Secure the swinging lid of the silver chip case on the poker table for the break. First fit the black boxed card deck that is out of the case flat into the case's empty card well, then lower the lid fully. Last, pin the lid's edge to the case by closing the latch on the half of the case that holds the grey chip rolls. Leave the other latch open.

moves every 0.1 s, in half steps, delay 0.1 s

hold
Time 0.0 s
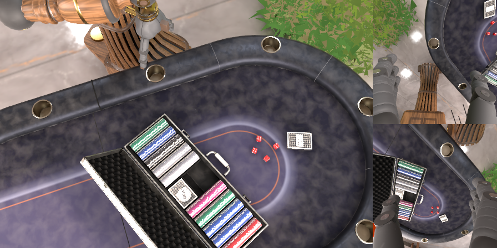C569 R463746410500600500541500591126t500425645i523574647m500574647r477574647e379703410 L575738464500600500459500409126t500576645i523426647m500426647r477426647e521705525

Ri500503499r500503499
Ri500511495r500511495
Ri500517491r500517491
Ri500520489r500520489
hold
Ri500513491r500513491
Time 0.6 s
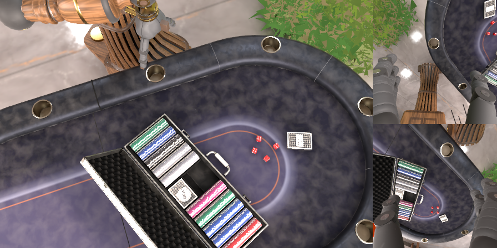C569 R463746410500600500541500591126t500425645i523589640m500574647r477589640e379703410 L575738464500600500459500409126t500576645i523426647m500426647r477426647e521705525

Ri500507494r500507494
hold
Rt500501500i500504496m500499500r500504496
R505504497505502497500t500509500m500491500
R510510489511504491500t500512500m500488500
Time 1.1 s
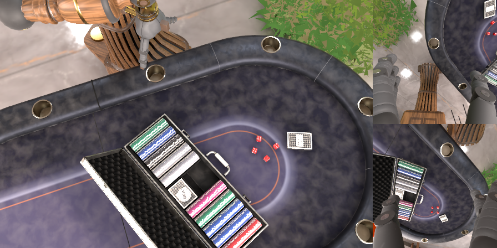C569 R463746410500600500541500591126t500424645i523599633m500573647r477599633e379703410 L575738464500600500459500409126t500576645i523426647m500426647r477426647e521705525

R521516485515508486500t500511500m500489500
R533522485519510486500t500509499m500490499
R539526488523510484500t500508499m500489499
R550530493527512483500t500507500m500490500e538604463 L500498504
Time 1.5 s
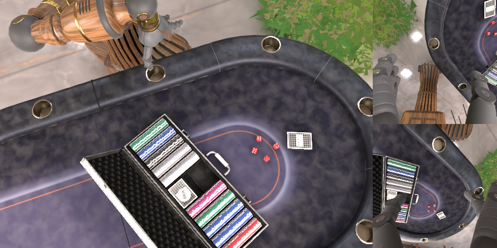C569 R468750407509599511545486588106t500437645i523599633m500560647r477599633e382719401 L575738463500600500459500409126t500576645i523426647m500426647r477426647e521706525

R560534494530512484500t500506500m500495500 Le498494501
R557534493531514486500t500507500m500496500e512518493
R555530494531516486500t500501500m500497500e505502497
R553528491531516486500t500505501i500502498m500484500r500502498e502502499
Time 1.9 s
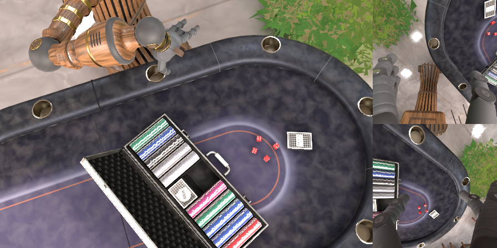C569 R480757406522592531550461578090t500444645i523599633m500551647r477599633e388735396 L575738464500600500459500409126t500576645i523426647m500426647r477426647e521706525

R553528487530518484500t500502500i500504496m500499500r500504496e505510497 L498498501
R552528482527520483500t500504500i500504496m500502500r500504496e505514497
R552524478527522483500t500503499i500502498r500502498e503500498
R553522475525522483500e502488503
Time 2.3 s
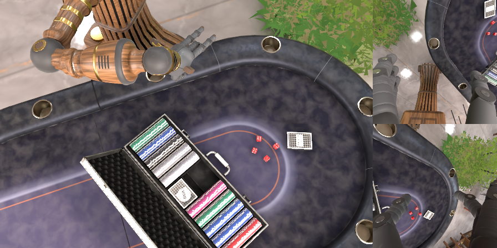C569 R492763404538580547554440559081t500447646i523598633m500546647r477598633e389736396 L575738464500600500459500409126t500576645i523426647m500426647r477426647e521706525

R554522477522522482500i500505496r500505496e504472500
R554520481522522479500e510462501 Le502504499
R554520485522522479500
R554520493525522480500
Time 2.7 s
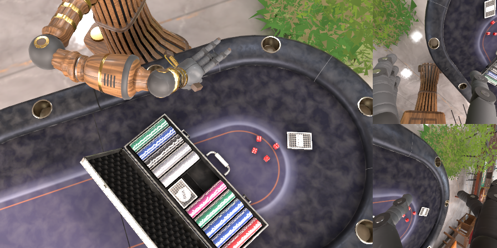C569 R504768399556563553552423536083t500449645i523599632m500549647r477599632e390730396 L575737464500600500459500409126t500576645i523426647m500426647r477426647e521704525

R550518498526522482500i500502498r500502498
R542518500525522483500
R538516500524522481500
R532516499525524483500i500502498r500502498
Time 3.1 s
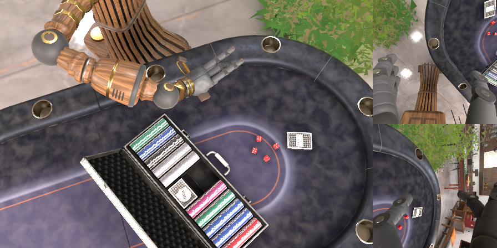C569 R515772398573544553545411512083t500449645i523601631m500549647r477601631e395725395 L575738464500600500459500409126t500576645i523426647m500426647r477426647e521705525

R527518495524526485500i500503497r500503497
R523516491522528486500
R519516489523528488500
R514518484523530491500
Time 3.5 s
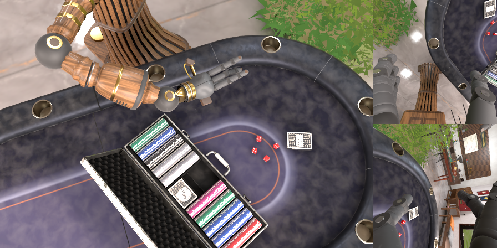C569 R522776396586526544534407487083t500449645i523601631m500549647r477601631e395730394 L575738464500600500459500409126t500576645i523426647m500426647r477426647e521705525

R510522482521532492500e479552501
R507522481519532493500e474562504
R505524481521530496500
R505522481522532498500e479562508
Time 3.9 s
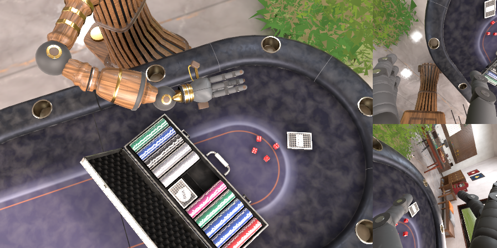C569 R525780392596514525523409465083t500449645i523601631m500549647r477601631e391740395 L575738464500600500459500409126t500576645i523426647m500426647r477426647e521705525

R506524482521532499500e481564511
R508522486522530501500e481590519
R513518487523530503500
R519514489523530503500
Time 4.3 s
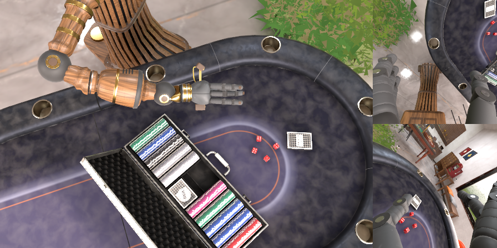C569 R526785388599511504511417446083t500449645i523601631m500549647r477601631e386756398 L575738464500600500459500409126t500576645i523426647m500426647r477426647e521705525

R526510489524530502500
R535504488526528500500
R544502485525528503500
R551500480526526505500
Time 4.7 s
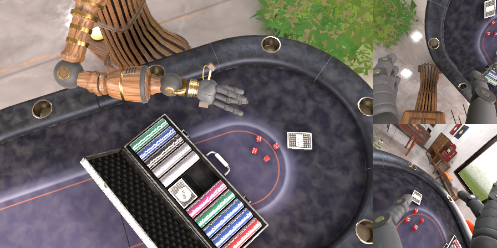C569 R532788384598514484499429430083t500449645i523601631m500549647r477601631e390783406 L575738464500600500459500409126t500576645i523426647m500426647r477426647e521705525

R557498479527524507500
R562502479528522511500
R565506476529518517500
R569510474530512519500
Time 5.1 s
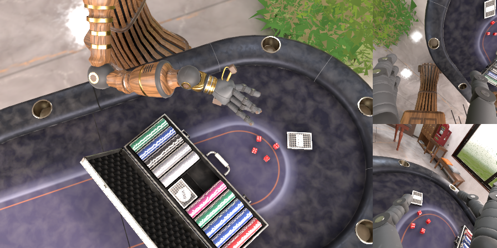C569 R544788379593524471488445418083t500449645i523601631m500549647r477601631e413805416 L575738464500600500459500409126t500576645i523426647m500426647r477426647e521705525

R571512475530508522500
R573514474529504524500
R575514473529502524500
R572512472528500523500
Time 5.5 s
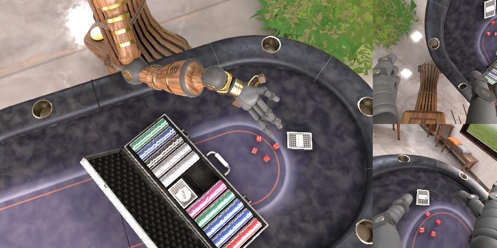C569 R560791374585545473490463408083t500449645i523601631m500549647r477601631e442806421 L575738464500600500459500409126t500576645i523426647m500426647r477426647e521705525

R570510473527498521500
R563506476523500519500
R555502478519502516500
R549502480518502515500 L498498501
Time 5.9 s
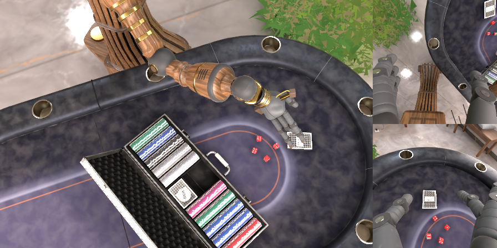C569 R576794368576563485496482402083t500449645i523600631m500549647r477601631e467791422 L575738463500600500459500409126t500576645i523426647m500426647r477426647e521705525

R547504488517502513500 L501498502
R541506491516504514500
R532504495515504512500
R519500500510504508500
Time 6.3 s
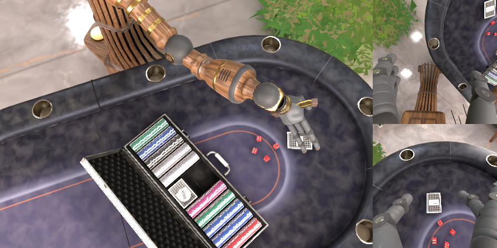C569 R587796365569572494496495400083t500449645i523600631m500549647r477601631e481771422 L576738464500600500459500409126t500576645i523426647m500426647r477426647e521705525

R507500503504504507500
R500500500
R498500497500500500500
hold
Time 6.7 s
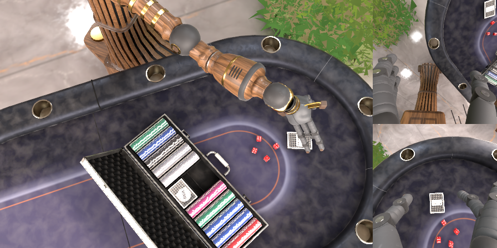C569 R590795365565576496494500400083t500449645i523600631m500549647r477601631e486761422 L575738464500600500459500409126t500576645i523426647m500426647r477426647e521706525

hold
hold
hold
hold
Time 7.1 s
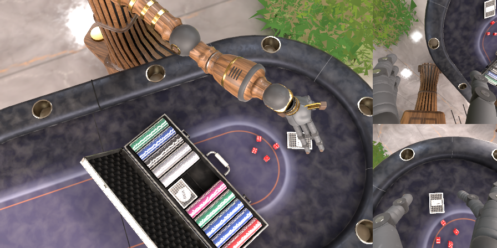C569 R589796365565575496494500400083t500449645i523600631m500549647r477601631e486761422 L575738464500600500459500409126t500576645i523426647m500426647r477426647e522706525

R495498503
R496496500 L497498502
R498498497 L499498498
hold
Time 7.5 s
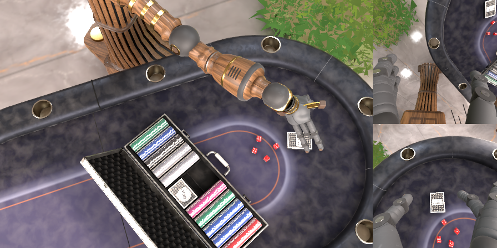C569 R589796366565576496494500400083t500449645i523600631m500549647r477601631e485762422 L575738464500600500459500409126t500576645i523426647m500426647r477426647e521705526

hold
L500500500e502512499
R498504501e500508500 L497506502e500510500
R498518501e500520500 L497518502e497510502
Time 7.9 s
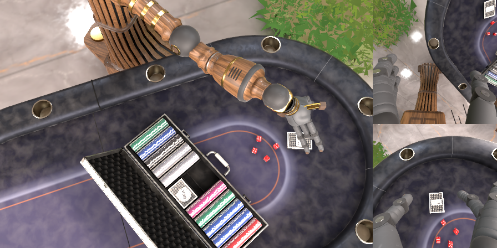C569 R589796365565576496494500400083t500449645i523600631m500549647r477601631e485762422 L576738463500600500459500409126t500576645i523426647m500426647r477426647e522708525

R500530500e500534500 L498530501e495518503
R503540501e500540500 L501540502e493524504
R501548502e501546502 L501548502e493524504
R499550503e498546501 L499552503e497534502
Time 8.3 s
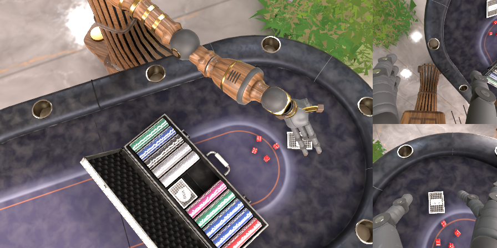C569 R589803365565575496494500400083t500449645i523600631m500549647r477601631e485768422 L575745464500600500459500409126t500576645i523426647m500426647r477426647e521712525

R498548501e500546500 L498548501e500542500
R497542499e500544500 L496542500e500544500
R500542500e500544500 L498542501e500544500
R504542502e501542502 L502544503e501544502
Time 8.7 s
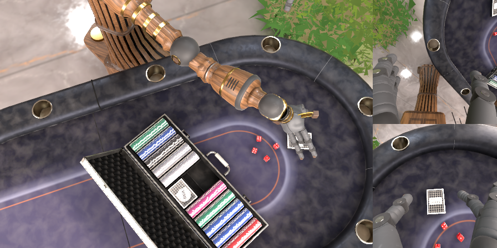C569 R588814365566575496494500400083t500449645i523600631m500549647r477601631e485778422 L575756463500600500459500409126t500576645i523426647m500426647r477426647e520720525

R502542503e501542502 L502542503e501544502
R501542502e500544500 L499542503e500544500
R498542501e500544500 L497542502e500544500
R498542501e500544500 L497544499e500544500
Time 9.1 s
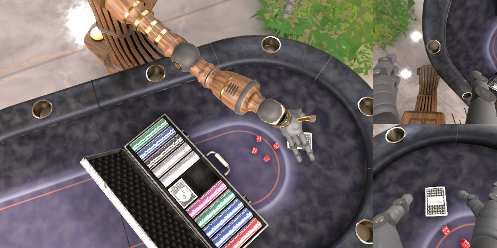C569 R589824365565575496494500400083t500449645i523600631m500549647r477601631e485788422 L576766464500600500459500409126t500576645i523426647m500426647r477426647e521730525

R499542498e500546500 L498542501e500544500
R498542497e499546498 L497542499e500544500
R497542499e499546498 L497544499e500544500
R498542501e500544500 L498542501e500544500
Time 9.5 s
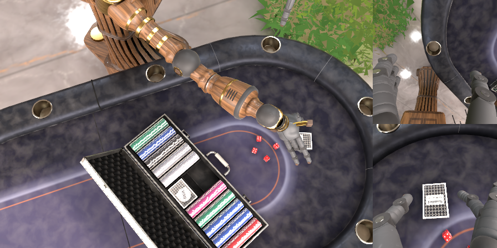C569 R589834365566575496494500400083t500449645i523600631m500549647r477601631e485798422 L575775464500600500459500409126t500576645i523426647m500426647r477426647e521740525

R498536501e500544500 L499536503e500540500
R499522503e500538500 L498524504e503538501
R498510501e500518500 L498512501e505534497
R498504497 L501506497e509526495
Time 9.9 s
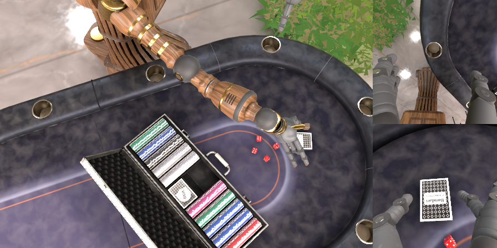C569 R589841366566575496494500400083t500449645i523600631m500549647r477601631e485808422 L575783464500600500459500409126t500576645i523426647m500426647r477426647e521750526

L500502496e507520496
Le505516497
hold
Le498492501
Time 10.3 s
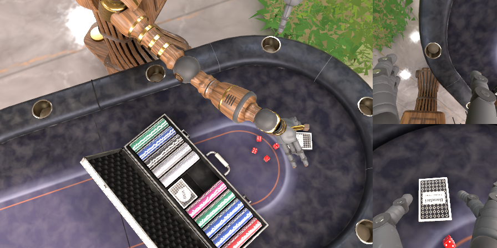C569 R589842365565575496494500400083t500449645i523600631m500549647r477601631e485808422 L575784464500600500459500409126t500576645i523426647m500426647r477426647e522754525

R500500500
hold
R499502503 L499498503
R502514503
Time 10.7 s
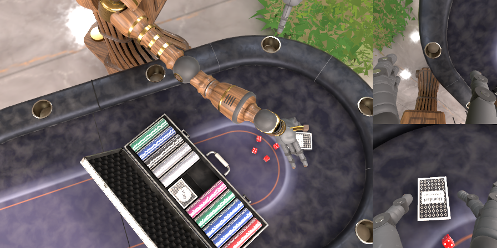C569 R588842365565575496494500400083t500449645i523600631m500549647r477601631e485808422 L575784463500600500459500409126t500576645i523426647m500426647r477426647e521753525

R505524504 L504500502
R504522502
R501518502
R498514501
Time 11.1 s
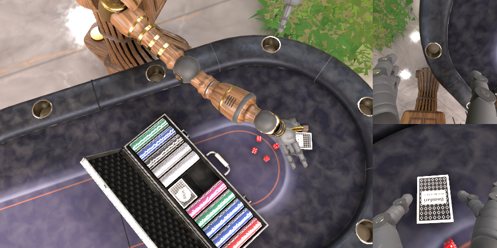C569 R589846365565576496494500400083t500449645i523600631m500549647r477601631e485808422 L575784464500600500459500409126t500576645i523426647m500426647r477426647e521752525

R498512501
R497506499
hold
hold
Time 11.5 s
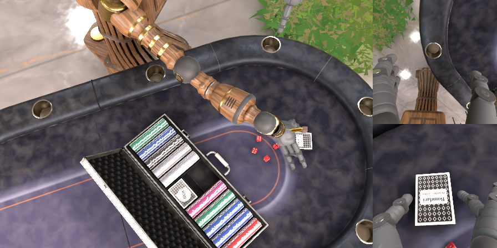C569 R589849365565575496494500400083t500449645i523600631m500549647r477601631e485810422 L575784464500600500459500409126t500576645i523426647m500426647r477426647e521752525

R500498500
hold
hold
hold
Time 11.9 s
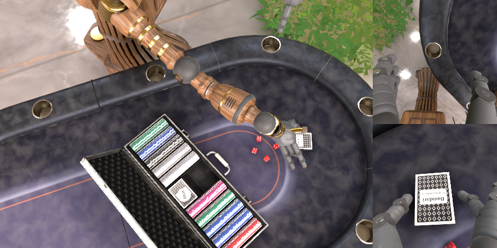C569 R589849365565575496494500400083t500449645i523600631m500549647r477601631e485810422 L575784464500600500459500409126t500576645i523426647m500426647r477426647e521752525

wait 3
Rt500507500i500502498m500493500r500502498
Rt500512500m500488500
Rm500488500
Rt500508500m500490500
Rt500493500m500495500
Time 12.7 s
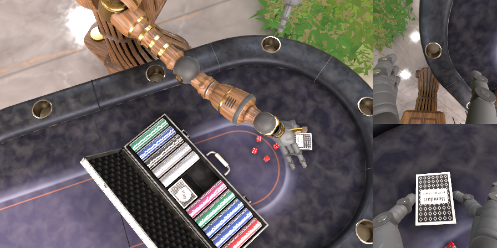C569 R589849365565575496494500400064t500458645i523600632m500539647r477600632e485810422 L575784464500600500459500409126t500576645i523426647m500426647r477426647e521752525

Rt500496500m500495499
Rt500502500i500500499m500489499r500500499
Rt500509499i500496503m500484497r500496503
Ri500494505r500494505
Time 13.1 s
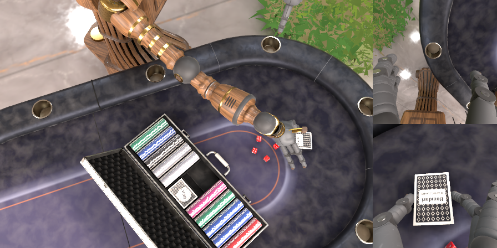C569 R589849365565575496494500400063t500454645i523598633m500535646r477599633e485810422 L575784464500600500459500409126t500576645i523426647m500426647r477426647e521752525

Rt500513499i500495504m500483497r500493505
R501500502t500513499i500496503r500494504
Rr500494504
Ri500497502r500493505
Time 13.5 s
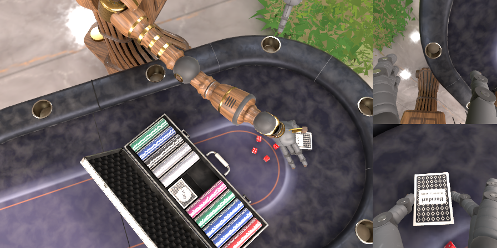C569 R589849365565576496494499400061t500456645i523591638m500534646r477596635e485809422 L575784464500600500459500409126t500576645i523426647m500426647r477426647e521752525

R501498502 L500496500e498494501
R501488502e500490500 L500486500e498484501
R499472503e498478501 L498472501e500472500
R498456501i500499501m500482496r500494504e499466498 L498458501e505476497
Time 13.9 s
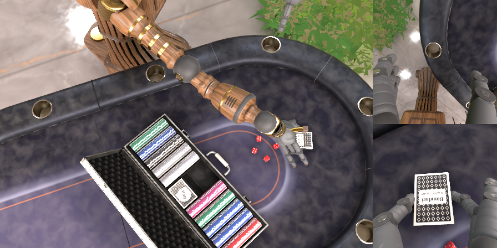C569 R590847365565576496494500400061t500456645i523589640m500534647r477591639e485808423 L575782464500600500459500409126t500576645i523426647m500426647r477426647e521751525

R497442499e499458498 L498446501e510482496
R499446498e500456500 L500450500e506472499
R500452500e500456500 L500452500e502460499
R500456500e500458500 L500456500e500456500
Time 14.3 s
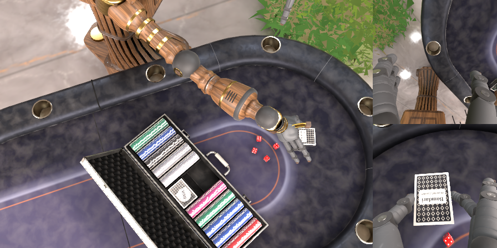C569 R589836365566575496494500400061t500456645i523587641m500534646r477587641e485799422 L575771464500600500459500409126t500576645i523426647m500426647r477426647e522745525

R500456500e500458500 L500456500e500456500
R498454501e500458500 L500456500e500456500
R498458501e500458500 L500460500e497450502
R500472500e500464500 L500472500e489436505
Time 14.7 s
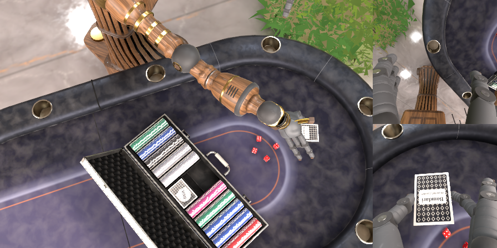C569 R589826365566575496494500400061t500456645i523587641m500534646r477586642e485789422 L575762464500600500459500409126t500576645i523426647m500426647r477426647e523735525

Le490460504
Le493482504
hold
L501496497
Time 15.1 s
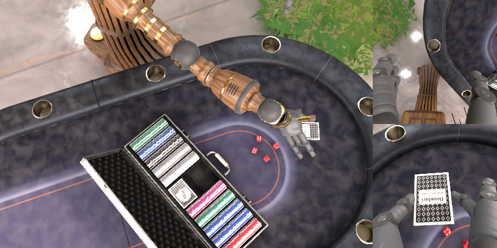C569 R589824366565575496494500400061t500456645i523587641m500534646r477586642e485784423 L575759464500600500459500409126t500576645i523426647m500426647r477426647e521726526

Le512534493
hold
hold
R478494495499506498500
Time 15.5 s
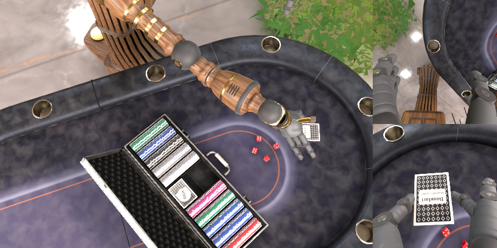C569 R590824365565576496494500400061t500456645i523587641m500534646r477586642e485783422 L576759463500600500459500409126t500576645i523426647m500426647r477426647e522730525

R458496488498512501500
R437502482498514501500
R425498478497516499500 L498498501
R414500475498520501500 L498498501
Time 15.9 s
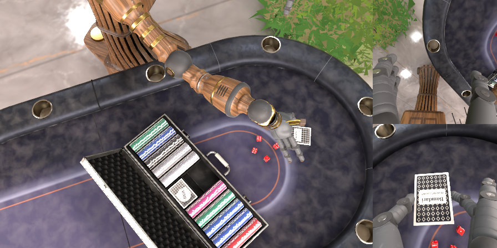C569 R579824361565576489485499401061t500456645i523587641m500534646r477586642e478797421 L575759463500600500459500409126t500576645i523426647m500426647r477426647e521726525

R410498471498522501500
R407500470498524501500
R407498470498524501500 L499498503
R406498469497522502500
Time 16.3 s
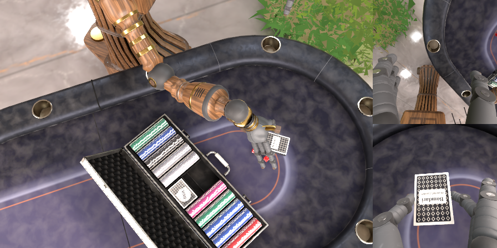C569 R559824355561576476467497406061t500456645i523587641m500534646r477586642e462811417 L575760464500600500459500409126t500576645i523426647m500426647r477426647e521727525

R403498468497522502500
R403500468498524501500
R402500466498524501500 L499498498
R402500466497524502500 L499498498
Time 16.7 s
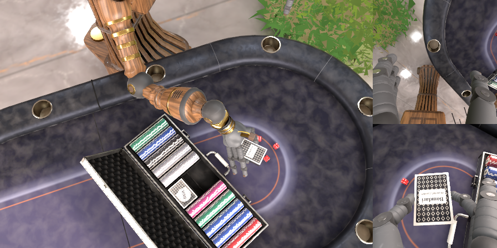C569 R537824347555576464451494413061t500456645i523587641m500534646r477586642e442816411 L575759464500600500459500409126t500576645i523426647m500426647r477426647e521726525

R405498467497524502500
R406498469498524501500
R404500470498524501500
R409502469498522504500
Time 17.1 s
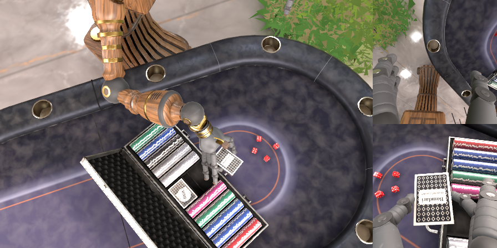C569 R516825340546575453436492424061t500456645i523587641m500534646r477586642e420812405 L575759464500600500459500409126t500576645i523426647m500426647r477426647e521727525

R414504471498520504500
R433516478498516501500
R452530487500512500500
R474534492500508500500
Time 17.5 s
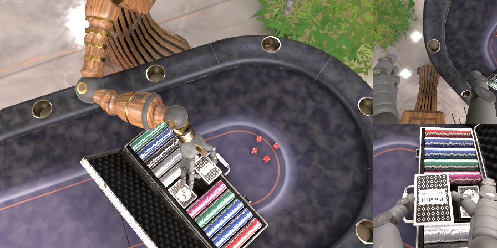C569 R499828334538575446426490433061t500456645i523587641m500534646r477586642e401800400 L575759464500600500459500409126t500576645i523426647m500426647r477426647e521727525

R491530496 L502500499
R498520497 L503504498
hold
hold
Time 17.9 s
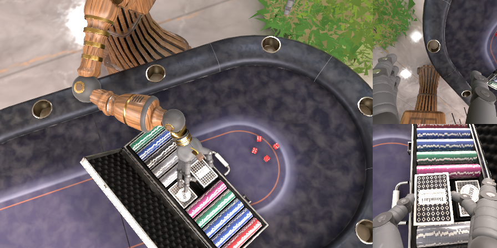C569 R497833333537575445424490435061t500456645i523587641m500534646r477586642e398800401 L576760464500600500459500409126t500576645i523426647m500426647r477426647e522728525

hold
hold
hold
hold
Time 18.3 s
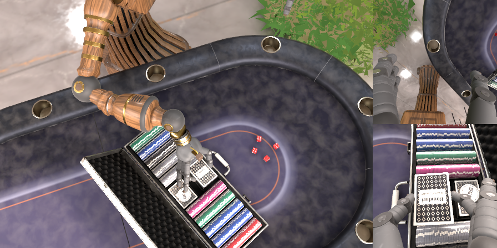C569 R497833333537575445424490435061t500456645i523587641m500534646r477586642e398800401 L575759463500600500459500409126t500576645i523426647m500426647r477426647e522728525

R502498503
hold
hold
hold
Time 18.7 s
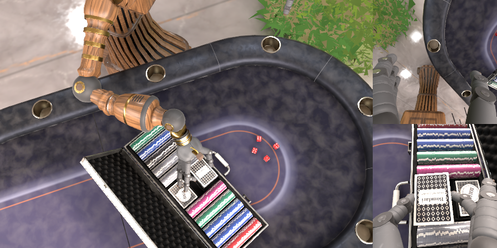C569 R497833333537575445424490435061t500456645i523587641m500534646r477586642e398800401 L575759464500600500459500409126t500576645i523426647m500426647r477426647e521726525

R502516499
R504530500500498500500 L500498500
R503530501
R500522500
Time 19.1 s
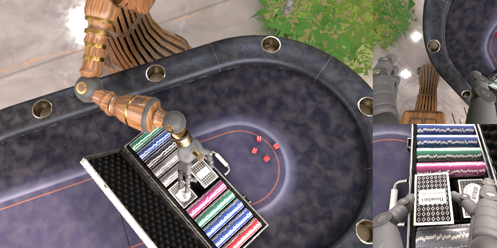C569 R498838333538575446425490435061t500456645i523587641m500534646r477586642e399803402 L575759464500600500459500409126t500576645i523426647m500426647r477426647e521727525

R500518500
R500514500
R500508500
hold
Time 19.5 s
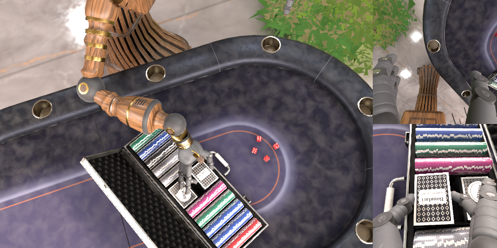C569 R498841333538575445425490435061t500456645i523587641m500534646r477586642e400806403 L575759464500600500459500409126t500576645i523426647m500426647r477426647e522727525

hold
hold
hold
R500500500500500500500
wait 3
Rt500510499m500485497
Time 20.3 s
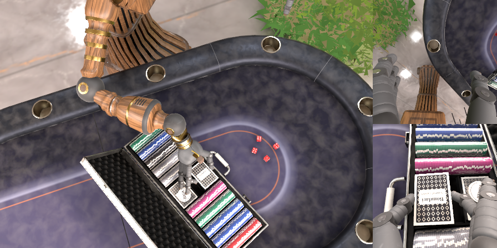C569 R498841333538575446425491435061t500456645i523587641m500534646r477586642e399806403 L575759464500600500459500409126t500576645i523426647m500426647r477426647e522728525

Rt500504500m500494499
Rt500499500i500501500m500501500
R497500499t500498500m500502500
R503500501t500497500m500503500
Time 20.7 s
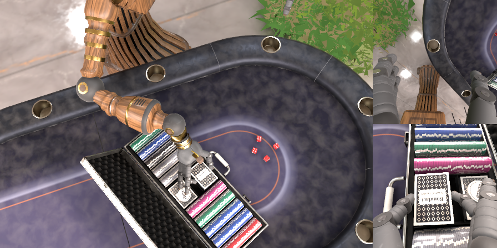C569 R497841333538575446425491435062t500455645i523587641m500535647r477586642e399806404 L575759464500600500459500409126t500576645i523426647m500426647r477426647e521728525

Rt500497500m500503500 L501500502
Rt500496500i500499501
Rt500495500
Rt500494500
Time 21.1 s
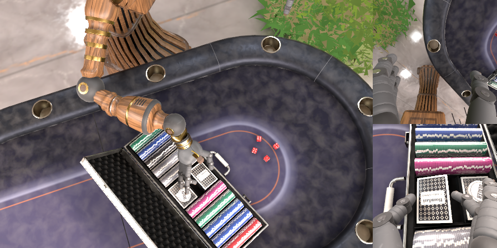C569 R497841333538575446425490435066t500455645i523587641m500538647r477586642e399806404 L575759464500600500459500409126t500576645i523426647m500426647r477426647e521727525

Rt500493500i500499500
R501498502
R498486501t500492500i500501499
R499468503t500492500i500503498
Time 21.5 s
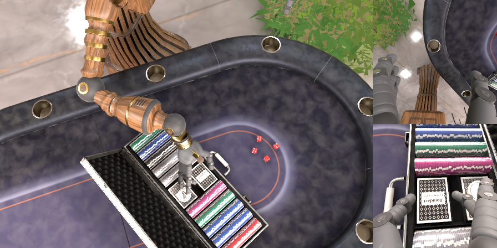C569 R497841333538575446425490434067t500455645i523584643m500539647r477586642e399806403 L575759464500600500459500409126t500576645i523426647m500426647r477426647e521727525

R501456502
R500452500t500503500i500512492m500504500r500508495
R500460500t500507500i500511493r500512491
R500472500i500515489r500512491
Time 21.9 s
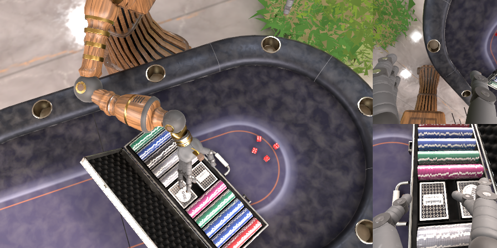C569 R498833333538575446425490435074t500448645i523584643m500539647r477587641e399801401 L575759464500600500459500409126t500576645i523426647m500426647r477426647e521726525

R500484500i500510493r500510492
hold
R498498501r500504496
Ri500505496
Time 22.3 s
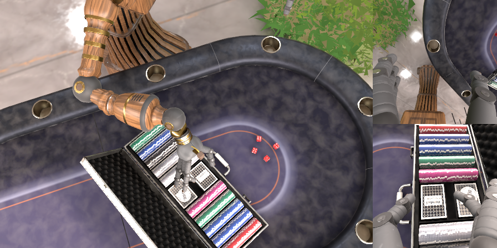C569 R498829333538575446425490435071t500454645i523596635m500543647r477600631e399799400 L575759464500600500459500409126t500576645i523426647m500426647r477426647e521726525

Ri500506495 L498496501
L501500497
hold
Rr500501500
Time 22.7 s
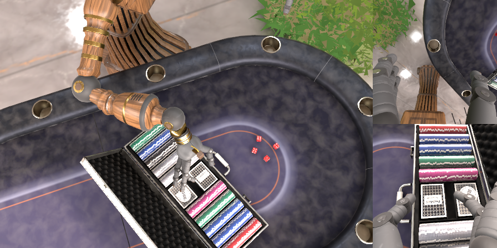C569 R497829333538575446425490435070t500455645i523601630m500543647r477602629e398798400 L575759464500600500459500409126t500576645i523426647m500426647r477426647e521728525

hold
L498496501
hold
R501498502
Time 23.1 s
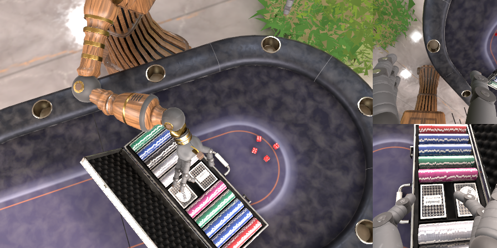C569 R497829333538575445425490435070t500455645i523602629m500543647r477603629e398798400 L575759464500600500459500409126t500576645i523426647m500426647r477426647e522729525

R501498502 L499500503
hold
hold
hold
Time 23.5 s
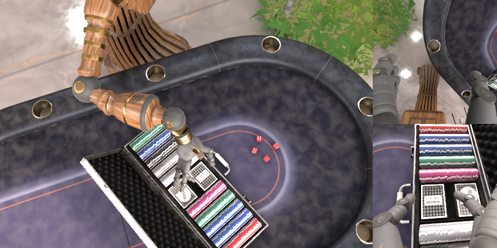C569 R498829333538575446425490435070t500455645i523602629m500543647r477603629e398798400 L575759464500600500459500409126t500576645i523426647m500426647r477426647e522728525

R498498501t500504501i500497502m500499501r500497503 L498498501
Rt500522505i500484512m500494504r500485512
Rt500545504i500445526m500481508r500446527
Rt500565495i500427523m500474508r500425525
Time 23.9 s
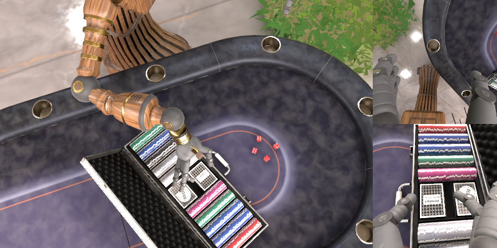C569 R497829333538575445425490435066t500458646i523597634m500542648r477599632e398798400 L575759463500600500459500409126t500576645i523426647m500426647r477426647e521727525

R503500501t500568483i500431514m500473505r500429517 L501500502
Ri500455502r500452504
Rt500533481m500490500r500475499
Rt500517489i500495499r500484497
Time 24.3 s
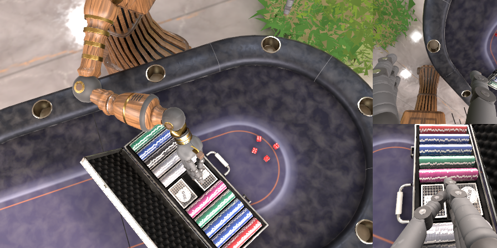C569 R498829333538575446425490435000t500517645i523521658m500527657r477526658e399799400 L575759464500600500459500409126t500576645i523426647m500426647r477426647e522727525

Rt500509493i500491494m500477492r500485491
Rt500493500i500492479m500475477r500490477
Rt500483500i500493460m500479459r500497461
Rt500480501i500504460m500484457r500508461
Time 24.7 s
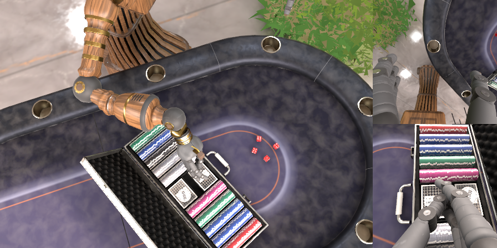C569 R498829333538575446425490434000t500518644i523506651m500526654r477503648e399799400 L576759464500600500459500409126t500576645i523426647m500426647r477426647e522727525

R496498500t500483502i500510472
R495500499t500492500m500493480 L498500497
Rt500494500i500505495m500502496r500504496
Rm500502497
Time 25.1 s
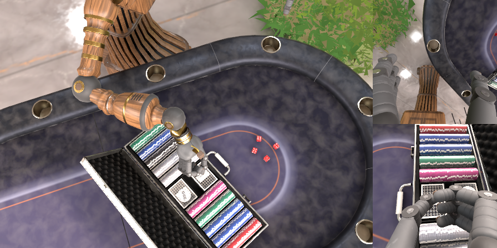C569 R498829333538575446425490435000t500502644i523509610m500511613r477510610e398798400 L575759464500600500459500409126t500576645i523426647m500426647r477426647e522729525

R500494500t500497501m500500496 L498494501
R500486500t500499501m500499496e503490501 L498486501e498484501
R500474500e501476502 L500476500e495462503
R498462501m500499499e501464502 L499462503e497452502
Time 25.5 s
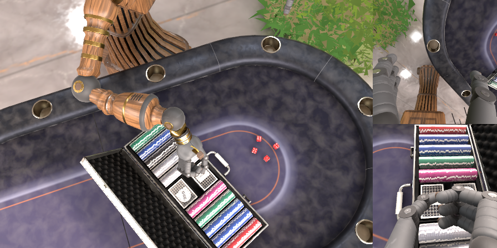C569 R498828333538575446425490435000t500499644i523511608m500513610r477511608e398797400 L575758464500600500459500409126t500576645i523426647m500426647r477426647e522728525

R497452502m500499499e499458498 L497452502e503468498
R499446503t500501501e503458498 L499444503e508476498
R504450502m500499499e504458500 L503452501e504468500
R505454501e505462501 L505456501e501458502
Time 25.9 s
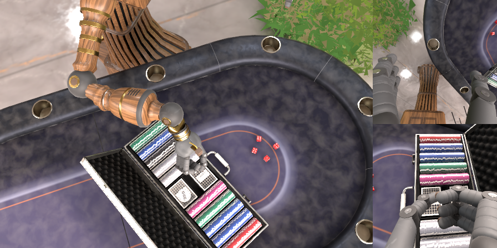C569 R497818333538575445425490435000t500499644i523511608m500512609r477511608e398788400 L574748464500600500459500409126t500576645i523426647m500426647r477426647e522720525

R503458501e505464501 L501458502e500454500
R498456501e503460501 L498454501e500456500
R498454501e500456500 L497452499e500456500
R498454501e499456498 L500456500e500456500
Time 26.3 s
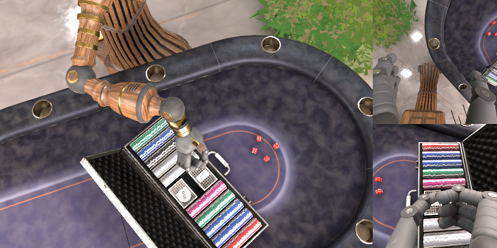C569 R498808333538575446425490435000t500500645i523511608m500511608r477511608e399779400 L575738464500600500459500409126t500576645i523426647m500426647r477426647e523710525

R498456501e497456499 L500456500e500456500
R497456499e497454499 L499456498e500456500
R497458499e498456501 L499458498e497452499
R497466499e499462503 L500466500e490436504
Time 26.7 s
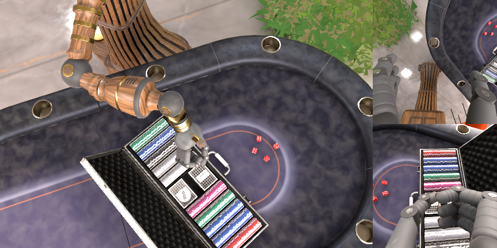C569 R498798333538575446425490435000t500500645i523511608m500511608r477511608e398768400 L575728464500600500459500409126t500576645i523426647m500426647r477426647e523700525

R498478501e501476502 L500478500e490450504
hold
hold
hold
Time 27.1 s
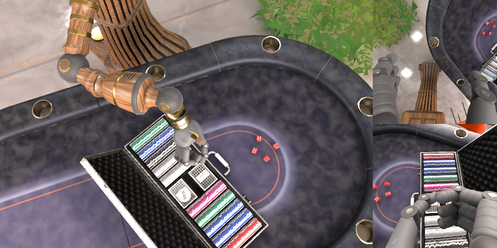C569 R497793333538575445425490435000t500500645i523511608m500511608r477511608e398762400 L575723464500600500459500409126t500576645i523426647m500426647r477426647e521691525

hold
hold
R490496492499494505500
R481494484500488512500
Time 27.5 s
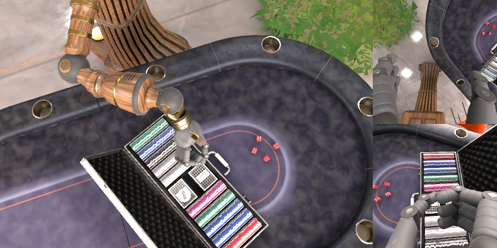C569 R498793333538575446425490435000t500500645i523511608m500511608r477511608e398762400 L576723463500600500459500409126t500576645i523426647m500426647r477426647e521691525

R473492474500482516500
R466494467500476519500 L499498498
R464494461502472522500
R463492459503472524500
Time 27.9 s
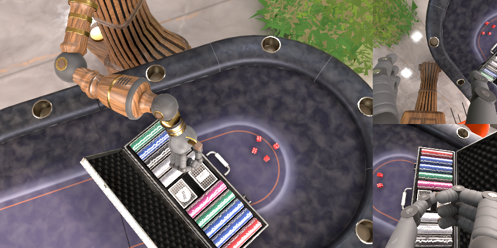C569 R492792328536579450436482425000t500500645i523511608m500511608r477511608e397757398 L575723464500600500459500409126t500576645i523426647m500426647r477426647e522693525

R463492462500472523500 L498498501
R461492463500472523500
R458492462500472523500
R455494462500470523500
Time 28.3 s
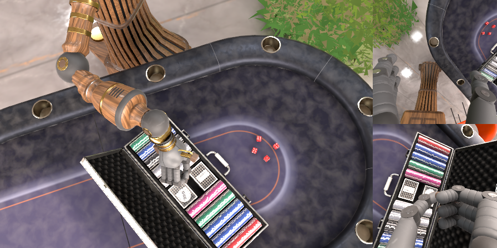C569 R483791319531586459458473413000t500500645i523511608m500511608r477511608e401756397 L575723464500600500459500409126t500576645i523426647m500426647r477426647e522693525

R448500461500470523500
R438502460499470522500 L501498502
R424502460501468521500
R412504460500468519500
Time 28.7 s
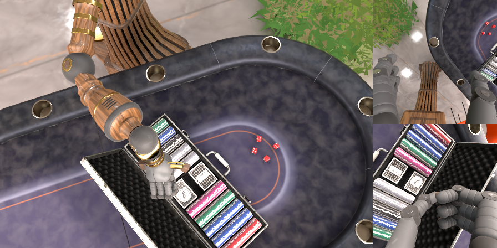C569 R472791310524591465484469406000t500500645i523511608m500511608r477511608e404755396 L576723463500600500459500409126t500576645i523426647m500426647r477426647e522692525

R408508460499468517500 L497498502
R407510459499466517500
R409510459499466517500
R411510461499468517500
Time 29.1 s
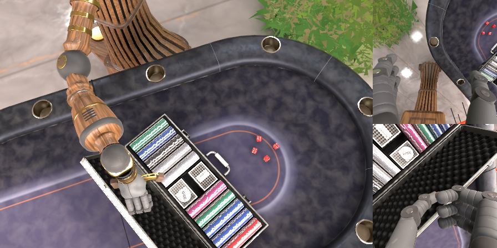C569 R451793301520594471512469406000t500500645i523511608m500511608r477511608e403750395 L575723464500600500459500409126t500576645i523426647m500426647r477426647e521690525

R422510468500474516500 L501498502
R436512476501478513500
R463520490501484509500
R490530504499492505500
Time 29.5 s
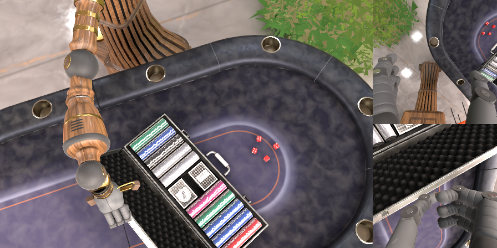C569 R434796294515596476535472411000t500500645i523511608m500511608r477511608e411746392 L575723464500600500459500409126t500576645i523426647m500426647r477426647e521691525

R504532510
R509526511 L497498499
R512520512500498500500 L497498502
R510516513 L497498502
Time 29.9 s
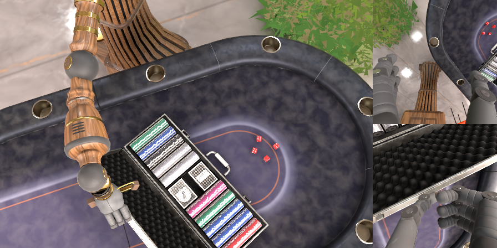C569 R434803295514596476539472412000t500500645i523511608m500511608r477511608e409749393 L576723464500600500459500409126t500576645i523426647m500426647r477426647e521691525

R513516511 L500498500
R512514504t500495503 L504502495
R513512502502500499500t500493504
Rt500492504
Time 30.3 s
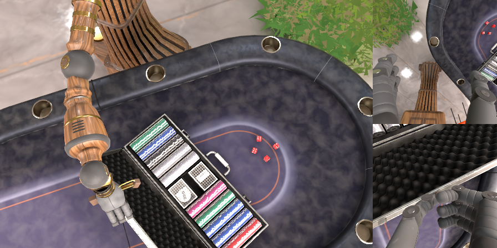C569 R434804296513596475539472412000t500506642i523511608m500511608r477511608e407750394 L575723464500600500459500409126t500576645i523426647m500426647r477426647e522692525

R511510503t500491505
Rt500490505
Rt500489506
R515508505501498502500t500488506 L503502501
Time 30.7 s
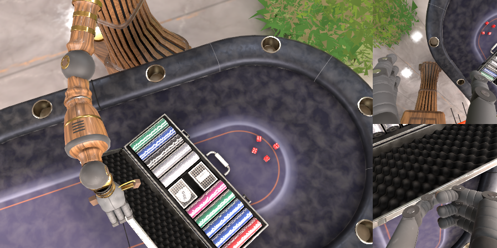C569 R434804296514596475539472412000t500506642i523511608m500511608r477511608e407750394 L575723464500600500459500409126t500576645i523426647m500426647r477426647e522693525

R515502509499498503500t500487507
R521494515498498504500t500485507 L500498500
R531486521497496507500t500484508 L503500501
R541480529496494509500t500484507
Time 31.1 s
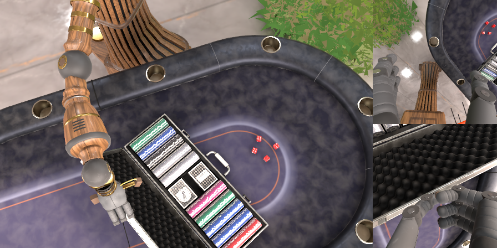C569 R435802297511596473540471413000t500505643i523511608m500511608r477511608e403750395 L575723464500600500459500409126t500576645i523426647m500426647r477426647e521691525

R545480536495492510500t500484507
R550482540494492513500t500484507
R553484545492492514500t500483507
R555488548492492514500
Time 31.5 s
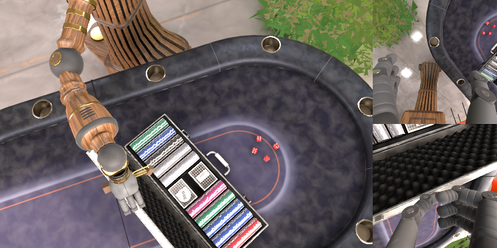C569 R443795303504595468547470417000t500502644i523511608m500511608r477511608e398748395 L575723464500600500459500409126t500576645i523426647m500426647r477426647e522692525

R555494548492492514500
R556500550492492517500t500483507
R556506550492492517500
R558512549493492516500
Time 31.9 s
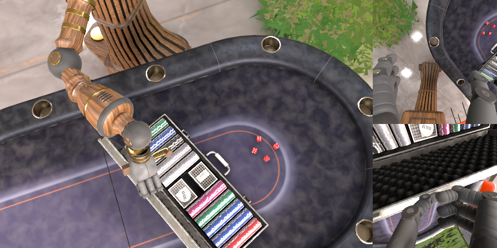C569 R455791313495591460555469423000t500502644i523511608m500511608r477511608e397750396 L575723464500600500459500409126t500576645i523426647m500426647r477426647e521691525

R557518547493492516500t500482507
R556524546492492517500
R553530545492492517500
R552536543492492517500t500481507
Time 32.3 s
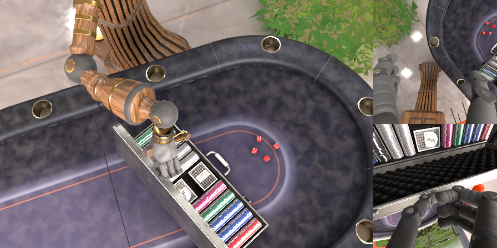C569 R467791324487587452563470429000t500501644i523511608m500511608r477511608e406763398 L575723464500600500459500409126t500576645i523426647m500426647r477426647e521691525

R549540542492492517500
R547546539492492517500
R545550538491494520500
R541554536491494520500
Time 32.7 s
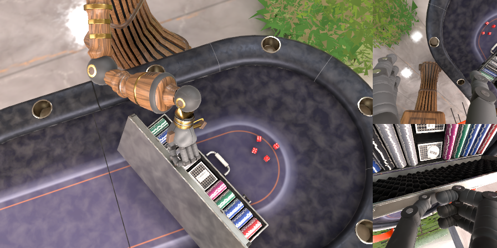C569 R479796334481580444571472436000t500501644i523511608m500511608r477511608e419778406 L575723464500600500459500409126t500576645i523426647m500426647r477426647e521691525

R537558534490494518500
R533562531490494518500t500482508
R531566528492494517500
R526568524492492517500
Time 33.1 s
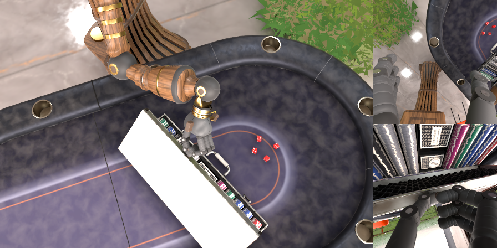C569 R489805343475572436578476442000t500500644i523511608m500511608r477511608e432791418 L576723464500600500459500409126t500576645i523426647m500426647r477426647e521691525

R521570520490492518500 L497498495
R517574516490494518500t500481508 L498500492
R515574512490496518500
R509570506492496517500
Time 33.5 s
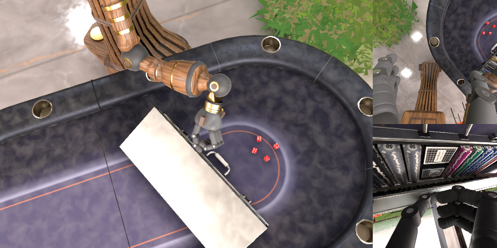C569 R497818350471563428584481449000t500501645i523511608m500511608r477511608e440800431 L575723465500600500459500409126t500576645i523426647m500426647r477426647e522693525

R501564502492496514500
R496554498491496512500
R492542495492496510500t500484505 L494498494
R481532493495498508500t500487504 L492500495e494486501
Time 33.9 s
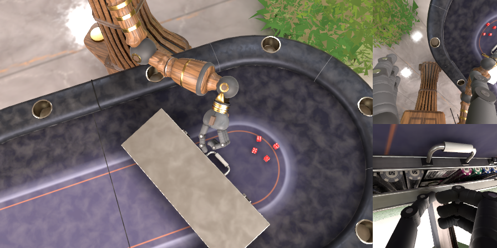C569 R503831354469556423588487455000t500495648i523511608m500511608r477511608e446804440 L577723465500600500460500408126t500576645i523426647m500426647r477426647e523693526

R474526488495500508500t500485505 L488496496500500500500
R484522486 L491494496
R492516486498500504500 L499500498
R493510485498500504500t500477509
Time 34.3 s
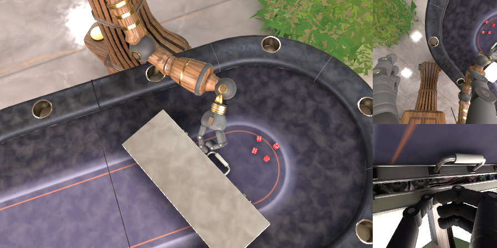C569 R501836355467552421589489456000t500505642i523511608m500511608r477511608e445805443 L575723464500600500458499409126t500576645i523426647m500426647r477426647e521691525

R492506486498500504500t500477509 L498498501
R489504486t500477509
R487504487
R487504487 L496498498
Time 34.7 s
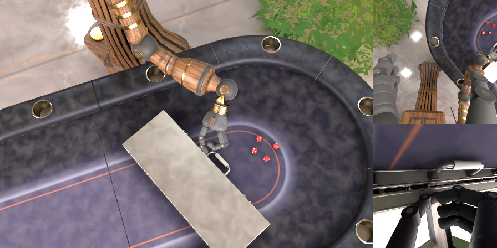C569 R502838355467551420590490457000t500501644i523511608m500511608r477511608e446805444 L576723464499600500459499409126t500576645i523426647m500426647r477426647e521690525

R484504486t500479507
R483504487498500504500
L493498497
R480502486t500482506 L491498496
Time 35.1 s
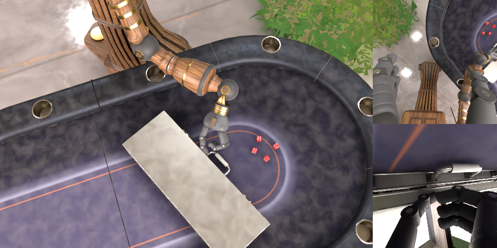C569 R503839355468551420590491458000t500498646i523511608m500511608r477511608e447805444 L576723464499600500459499409126t500576645i523426647m500426647r477426647e521690525

R480504486 L491496496
R483504487
R484506486t500481507
L497500495
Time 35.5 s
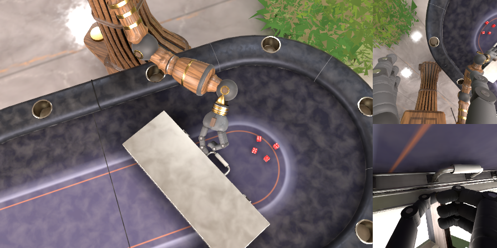C569 R502839355468550420590491458000t500500645i523511608m500511608r477511608e447805444 L575723465500600500459499409126t500576645i523426647m500426647r477426647e522692525

R484508486
R484510486
hold
hold
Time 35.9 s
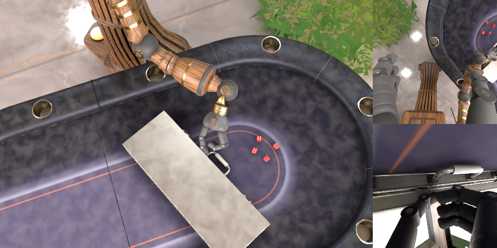C569 R502840355467550420590491458000t500500645i523511608m500511608r477511608e447805444 L576723464499600500459499409126t500576645i523426647m500426647r477426647e522692525

R500504500t500482507
R514502515500502500500
R514498534501504495500
R503496555505506490500t500491502
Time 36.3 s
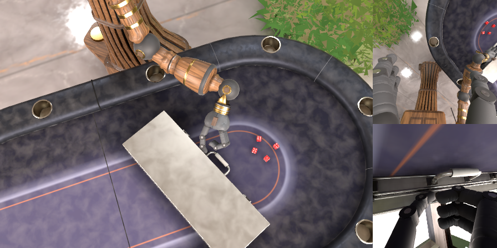C569 R504840356467550420590491457004t500490650i523511608m500511608r477511608e449805446 L575723464500600500459500409126t500576645i523426647m500426647r477426647e521691525

R474498569509508480500t500510496
R444502577512512474500t500514495 L499498503
R431504575514514473500t500515495
R436506572512514474500t500510496
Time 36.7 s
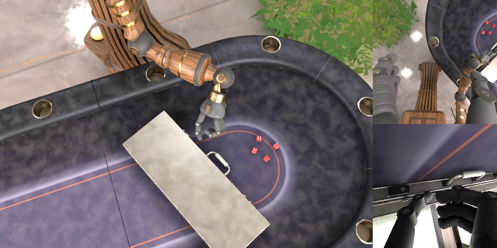C569 R498841371469559426585482451004t500490649i523511608m500511608r477511608e439810452 L575723464499600500459500409126t500576645i523426647m500426647r477426647e521691525

R447506563510512478500t500506497
R456504550510510482500
R466502537508508486500t500502499
R475500525504506491500
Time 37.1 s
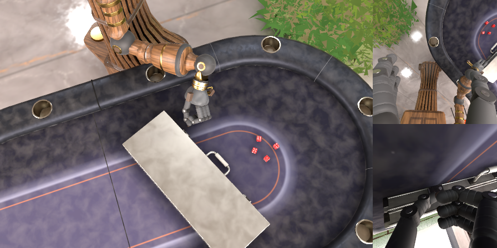C569 R486842385475571434577472442000t500499645i523511608m500511608r477511608e422814457 L575723464500600500459500409126t500576645i523426647m500426647r477426647e522691525

R486500511502502496500
hold
hold
hold
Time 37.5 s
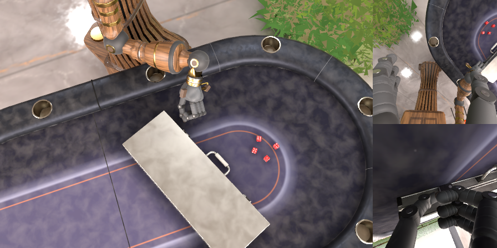C569 R483843388477573436574470440000t500500645i523511608m500511608r477511608e418814457 L575723464500600500459500409126t500576645i523426647m500426647r477426647e522691525

hold
L497498502
R493502497
R488512488 L498496501
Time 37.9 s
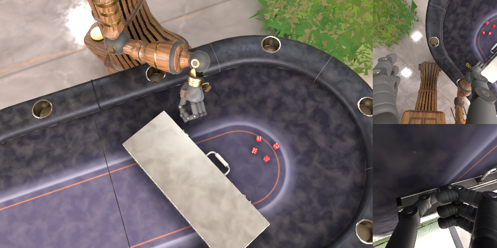C569 R483843388477573436574471440000t500500645i523511608m500511608r477511608e418814457 L575724464499600500459500409126t500576645i523426647m500426647r477426647e521690526

R486522481 L502502496
R485524479
R484520482
R484516486
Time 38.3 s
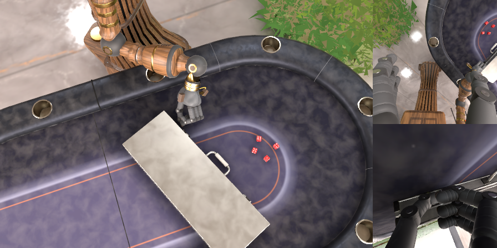C569 R480847385477573436574471440000t500500645i523511608m500511608r477511608e414813454 L576723464500600500459500409126t500576645i523426647m500426647r477426647e522694525

R492510486 Le494488501
R502504487
R509500488
R511498487
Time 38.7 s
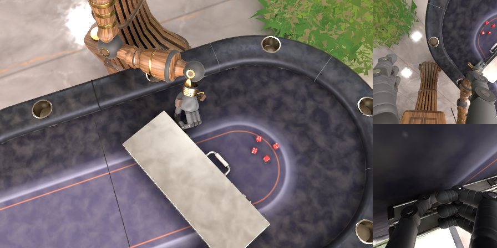C569 R479849381477573436574471440000t500500645i523511608m500511608r477511608e413812452 L575723463500600500459500409126t500576645i523426647m500426647r477426647e522693525

R509496488500500500500 L500498500
R506490494 L500500500
R504484495
R501478495t500503499
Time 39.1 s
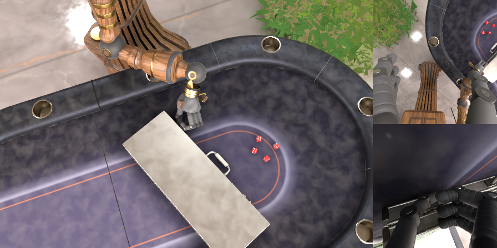C569 R480849380477573436574471439000t500497646i523511608m500511608r477511608e415812451 L575723464500600500459500409126t500576645i523426647m500426647r477426647e522691525

R501474495t500505498
R501474495t500506498
R502478496t500507498
R501484497t500507497
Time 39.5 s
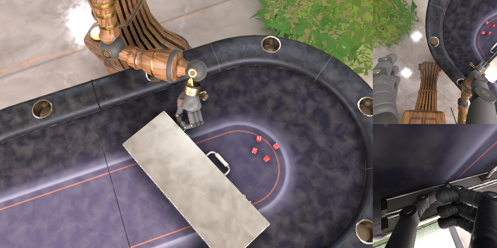C569 R481844380477573436574471440000t500497646i523511608m500511608r477511608e415811449 L575723464500600500459500409126t500576645i523426647m500426647r477426647e521691525

R498488504
R492492514 L500500500
R491500515
R493514507t500499500
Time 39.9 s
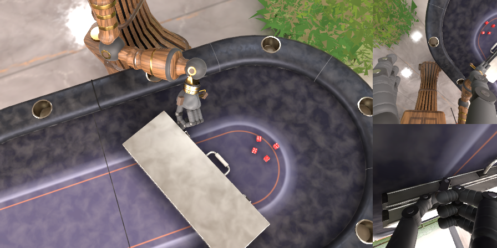C569 R480842381477573436574470440000t500502644i523511608m500511608r477511608e414811449 L575723464500600500459500409126t500576645i523426647m500426647r477426647e521691525

R501520497t500497501
R511514487
R515502482
R515492482
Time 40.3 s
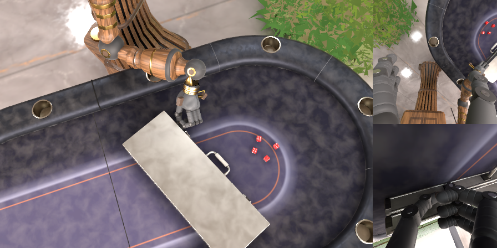C569 R480845380477573436574471440000t500501644i523511608m500511608r477511608e415812450 L575723464500600500459500409126t500576645i523426647m500426647r477426647e522691525

R514486484
R513486487
R511488487
R512490485
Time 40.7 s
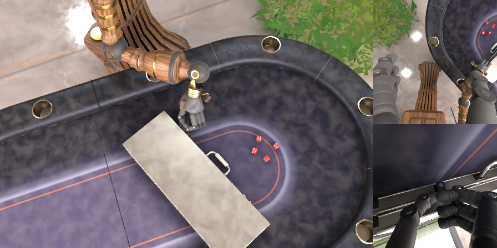C569 R483843377477573436574471439000t500498646i523511608m500511608r477511608e418811447 L575723464500600500459500409126t500576645i523426647m500426647r477426647e522691525

R512492485t500505498
R509496488t500506498
R507496489t500507498
R505498490t500509497
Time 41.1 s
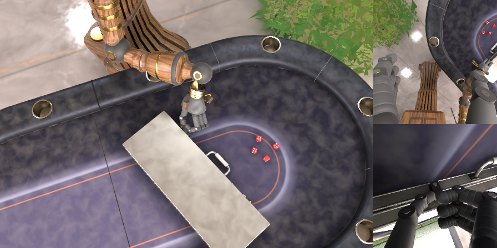C569 R485841376476573436574471439002t500492648i523511608m500511608r477511608e420810446 L575723464500600500459500409126t500576645i523426647m500426647r477426647e521691526

Rt500510496 L503502493502500499500
Rt500512495
R503500489t500513495
Rt500514494
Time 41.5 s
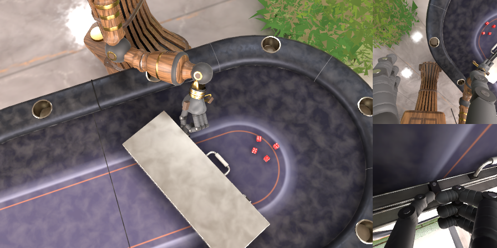C569 R485841376476574437574471439003t500491648i523511608m500511608r477511608e421810446 L575723464500600500459500409126t500576645i523426647m500426647r477426647e522694525

Rt500515494 Le497490502
Rt500516493 Le490476506
Rt500518492
Rt500519492
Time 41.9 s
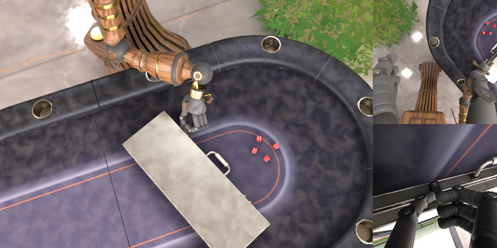C569 R485841376476574437574471439002t500492648i523511608m500511608r477511608e421810446 L575723464500600500459500409126t500576645i523426647m500426647r477426647e521692525

R505498490t500520491
R504498495t500521490
R500498504t500521489
R499496517t500522488
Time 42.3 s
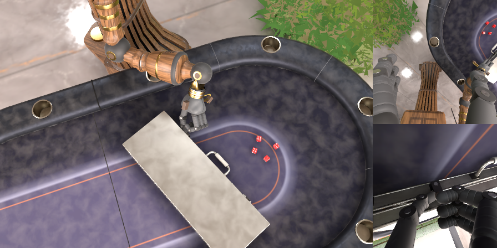C569 R484842376476574437574472439000t500495647i523511608m500511608r477511608e420810446 L575723464500600500459500409126t500576645i523426647m500426647r477426647e521691525

R502490527t500520489
R508478533498500497500
R515462540499500494500t500501500
R519458542499500494500t500491505
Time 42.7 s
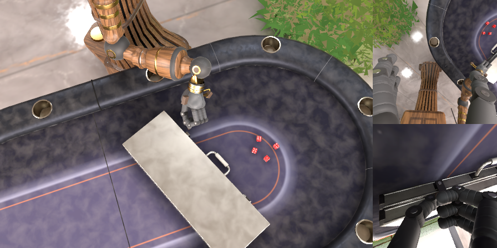C569 R485839381477573436574470440000t500514637i523511608m500511608r477511608e420812450 L575723464500600500459500409126t500576645i523426647m500426647r477426647e521691525

R518460538500500496500t500485508
R517468532t500489506
R512476523499500498500t500491504
R507484512499500498500
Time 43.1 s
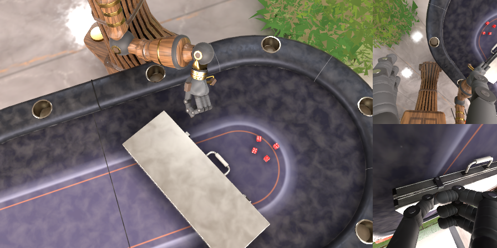C569 R489831390480574436573467440000t500505643i523511608m500511608r477511608e424814457 L575723464500600500459500409126t500576645i523426647m500426647r477426647e521691525

R503494505
hold
hold
hold
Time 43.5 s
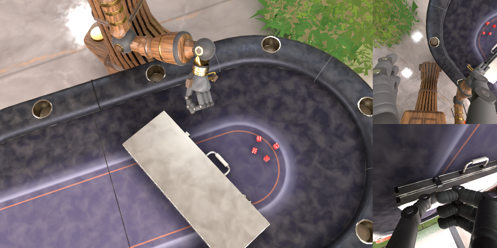C569 R490829391481574435572466440000t500500645i523511608m500511608r477511608e426814458 L575723464500600500459500409126t500576645i523426647m500426647r477426647e521691525

hold
hold
R499500498
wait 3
Rt500496502i500501504m500501504r500501504
Rt500478507i500510521m500509521r500510521
Rt500456508i500533537m500533537r500533537
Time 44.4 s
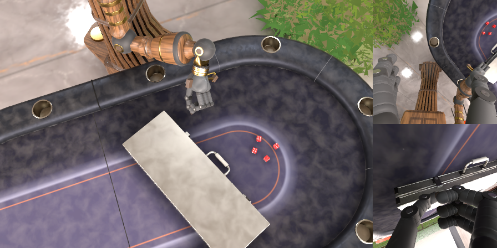C569 R490829391481574435572466440000t500500645i523511609m500511609r477511609e426814458 L575723464500600500459500409126t500576645i523426647m500426647r477426647e521691525

Rt500438502i500550534m500550534r500550534
Rt500446497i500553518m500553518r500553518
Rt500463494i500536504m500536504
Rt500477494m500517499r500517499
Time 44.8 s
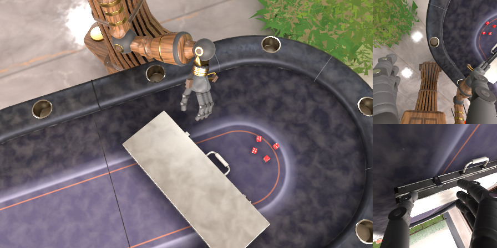C569 R490829391481574435572466440089t500449652i523556648m500556648r477556648e426814458 L575723464500600500459500409126t500576645i523426647m500426647r477426647e521691525

Rt500486495i500506499m500506499r500506499
hold
Rr500501500
hold
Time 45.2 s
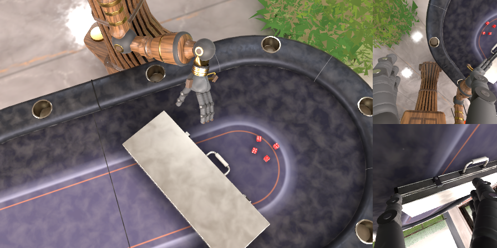C569 R490829391481574435572466440126t500427646i523574647m500573647r477573647e426814458 L575723464500600500459500409126t500576645i523426647m500426647r477426647e521691525

hold
hold
hold
hold
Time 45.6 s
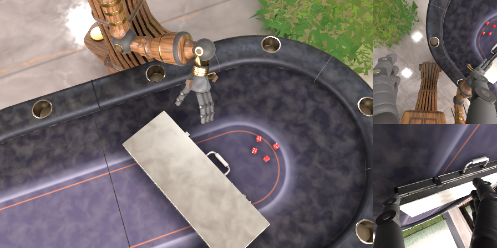C569 R490829391481574435572466440126t500425645i523574647m500574647r477574647e426814458 L575723464500600500459500409126t500576645i523426647m500426647r477426647e521691525

hold
hold
hold
hold
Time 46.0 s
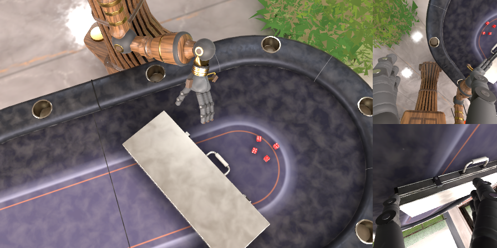C569 R490829391481574435572466440126t500424645i523574647m500574647r477574647e426814458 L575723464500600500459500409126t500576645i523426647m500426647r477426647e521691525

hold
hold
hold
hold
hold
hold
hold
hold
hold
hold
hold
hold
L498498501
hold
hold
R503500501
hold
hold
hold
hold
hold
hold
hold
hold
hold
hold
hold
hold
hold
hold
hold
R496498500
L497498499
L501500497
R499500498
hold
Le497490502
hold
hold
R501500502
hold
hold
hold
hold
hold
hold
L501500502
R503500501
hold
hold
L498498501
hold
hold
hold
hold
hold
hold
hold
R498498501 L496498500
R497498499
hold
L501502497
hold
hold
R498498501
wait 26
L498498504
hold
hold
Le510524494
hold
hold
hold
hold
hold
R501500502
hold
hold
hold
hold
hold
hold
hold
hold
L498498501
R498498501
L498498501
L501500502
R503500501 L503500501
hold
hold
hold
hold
hold
hold
hold
hold
hold
hold
hold
hold
hold
hold
R496498500 L496498500
R496500498 L498500497e502508499
L500500496e505516497
Le503514498
hold
hold
hold
hold
hold
R501498502
L498498504
R498498501
done
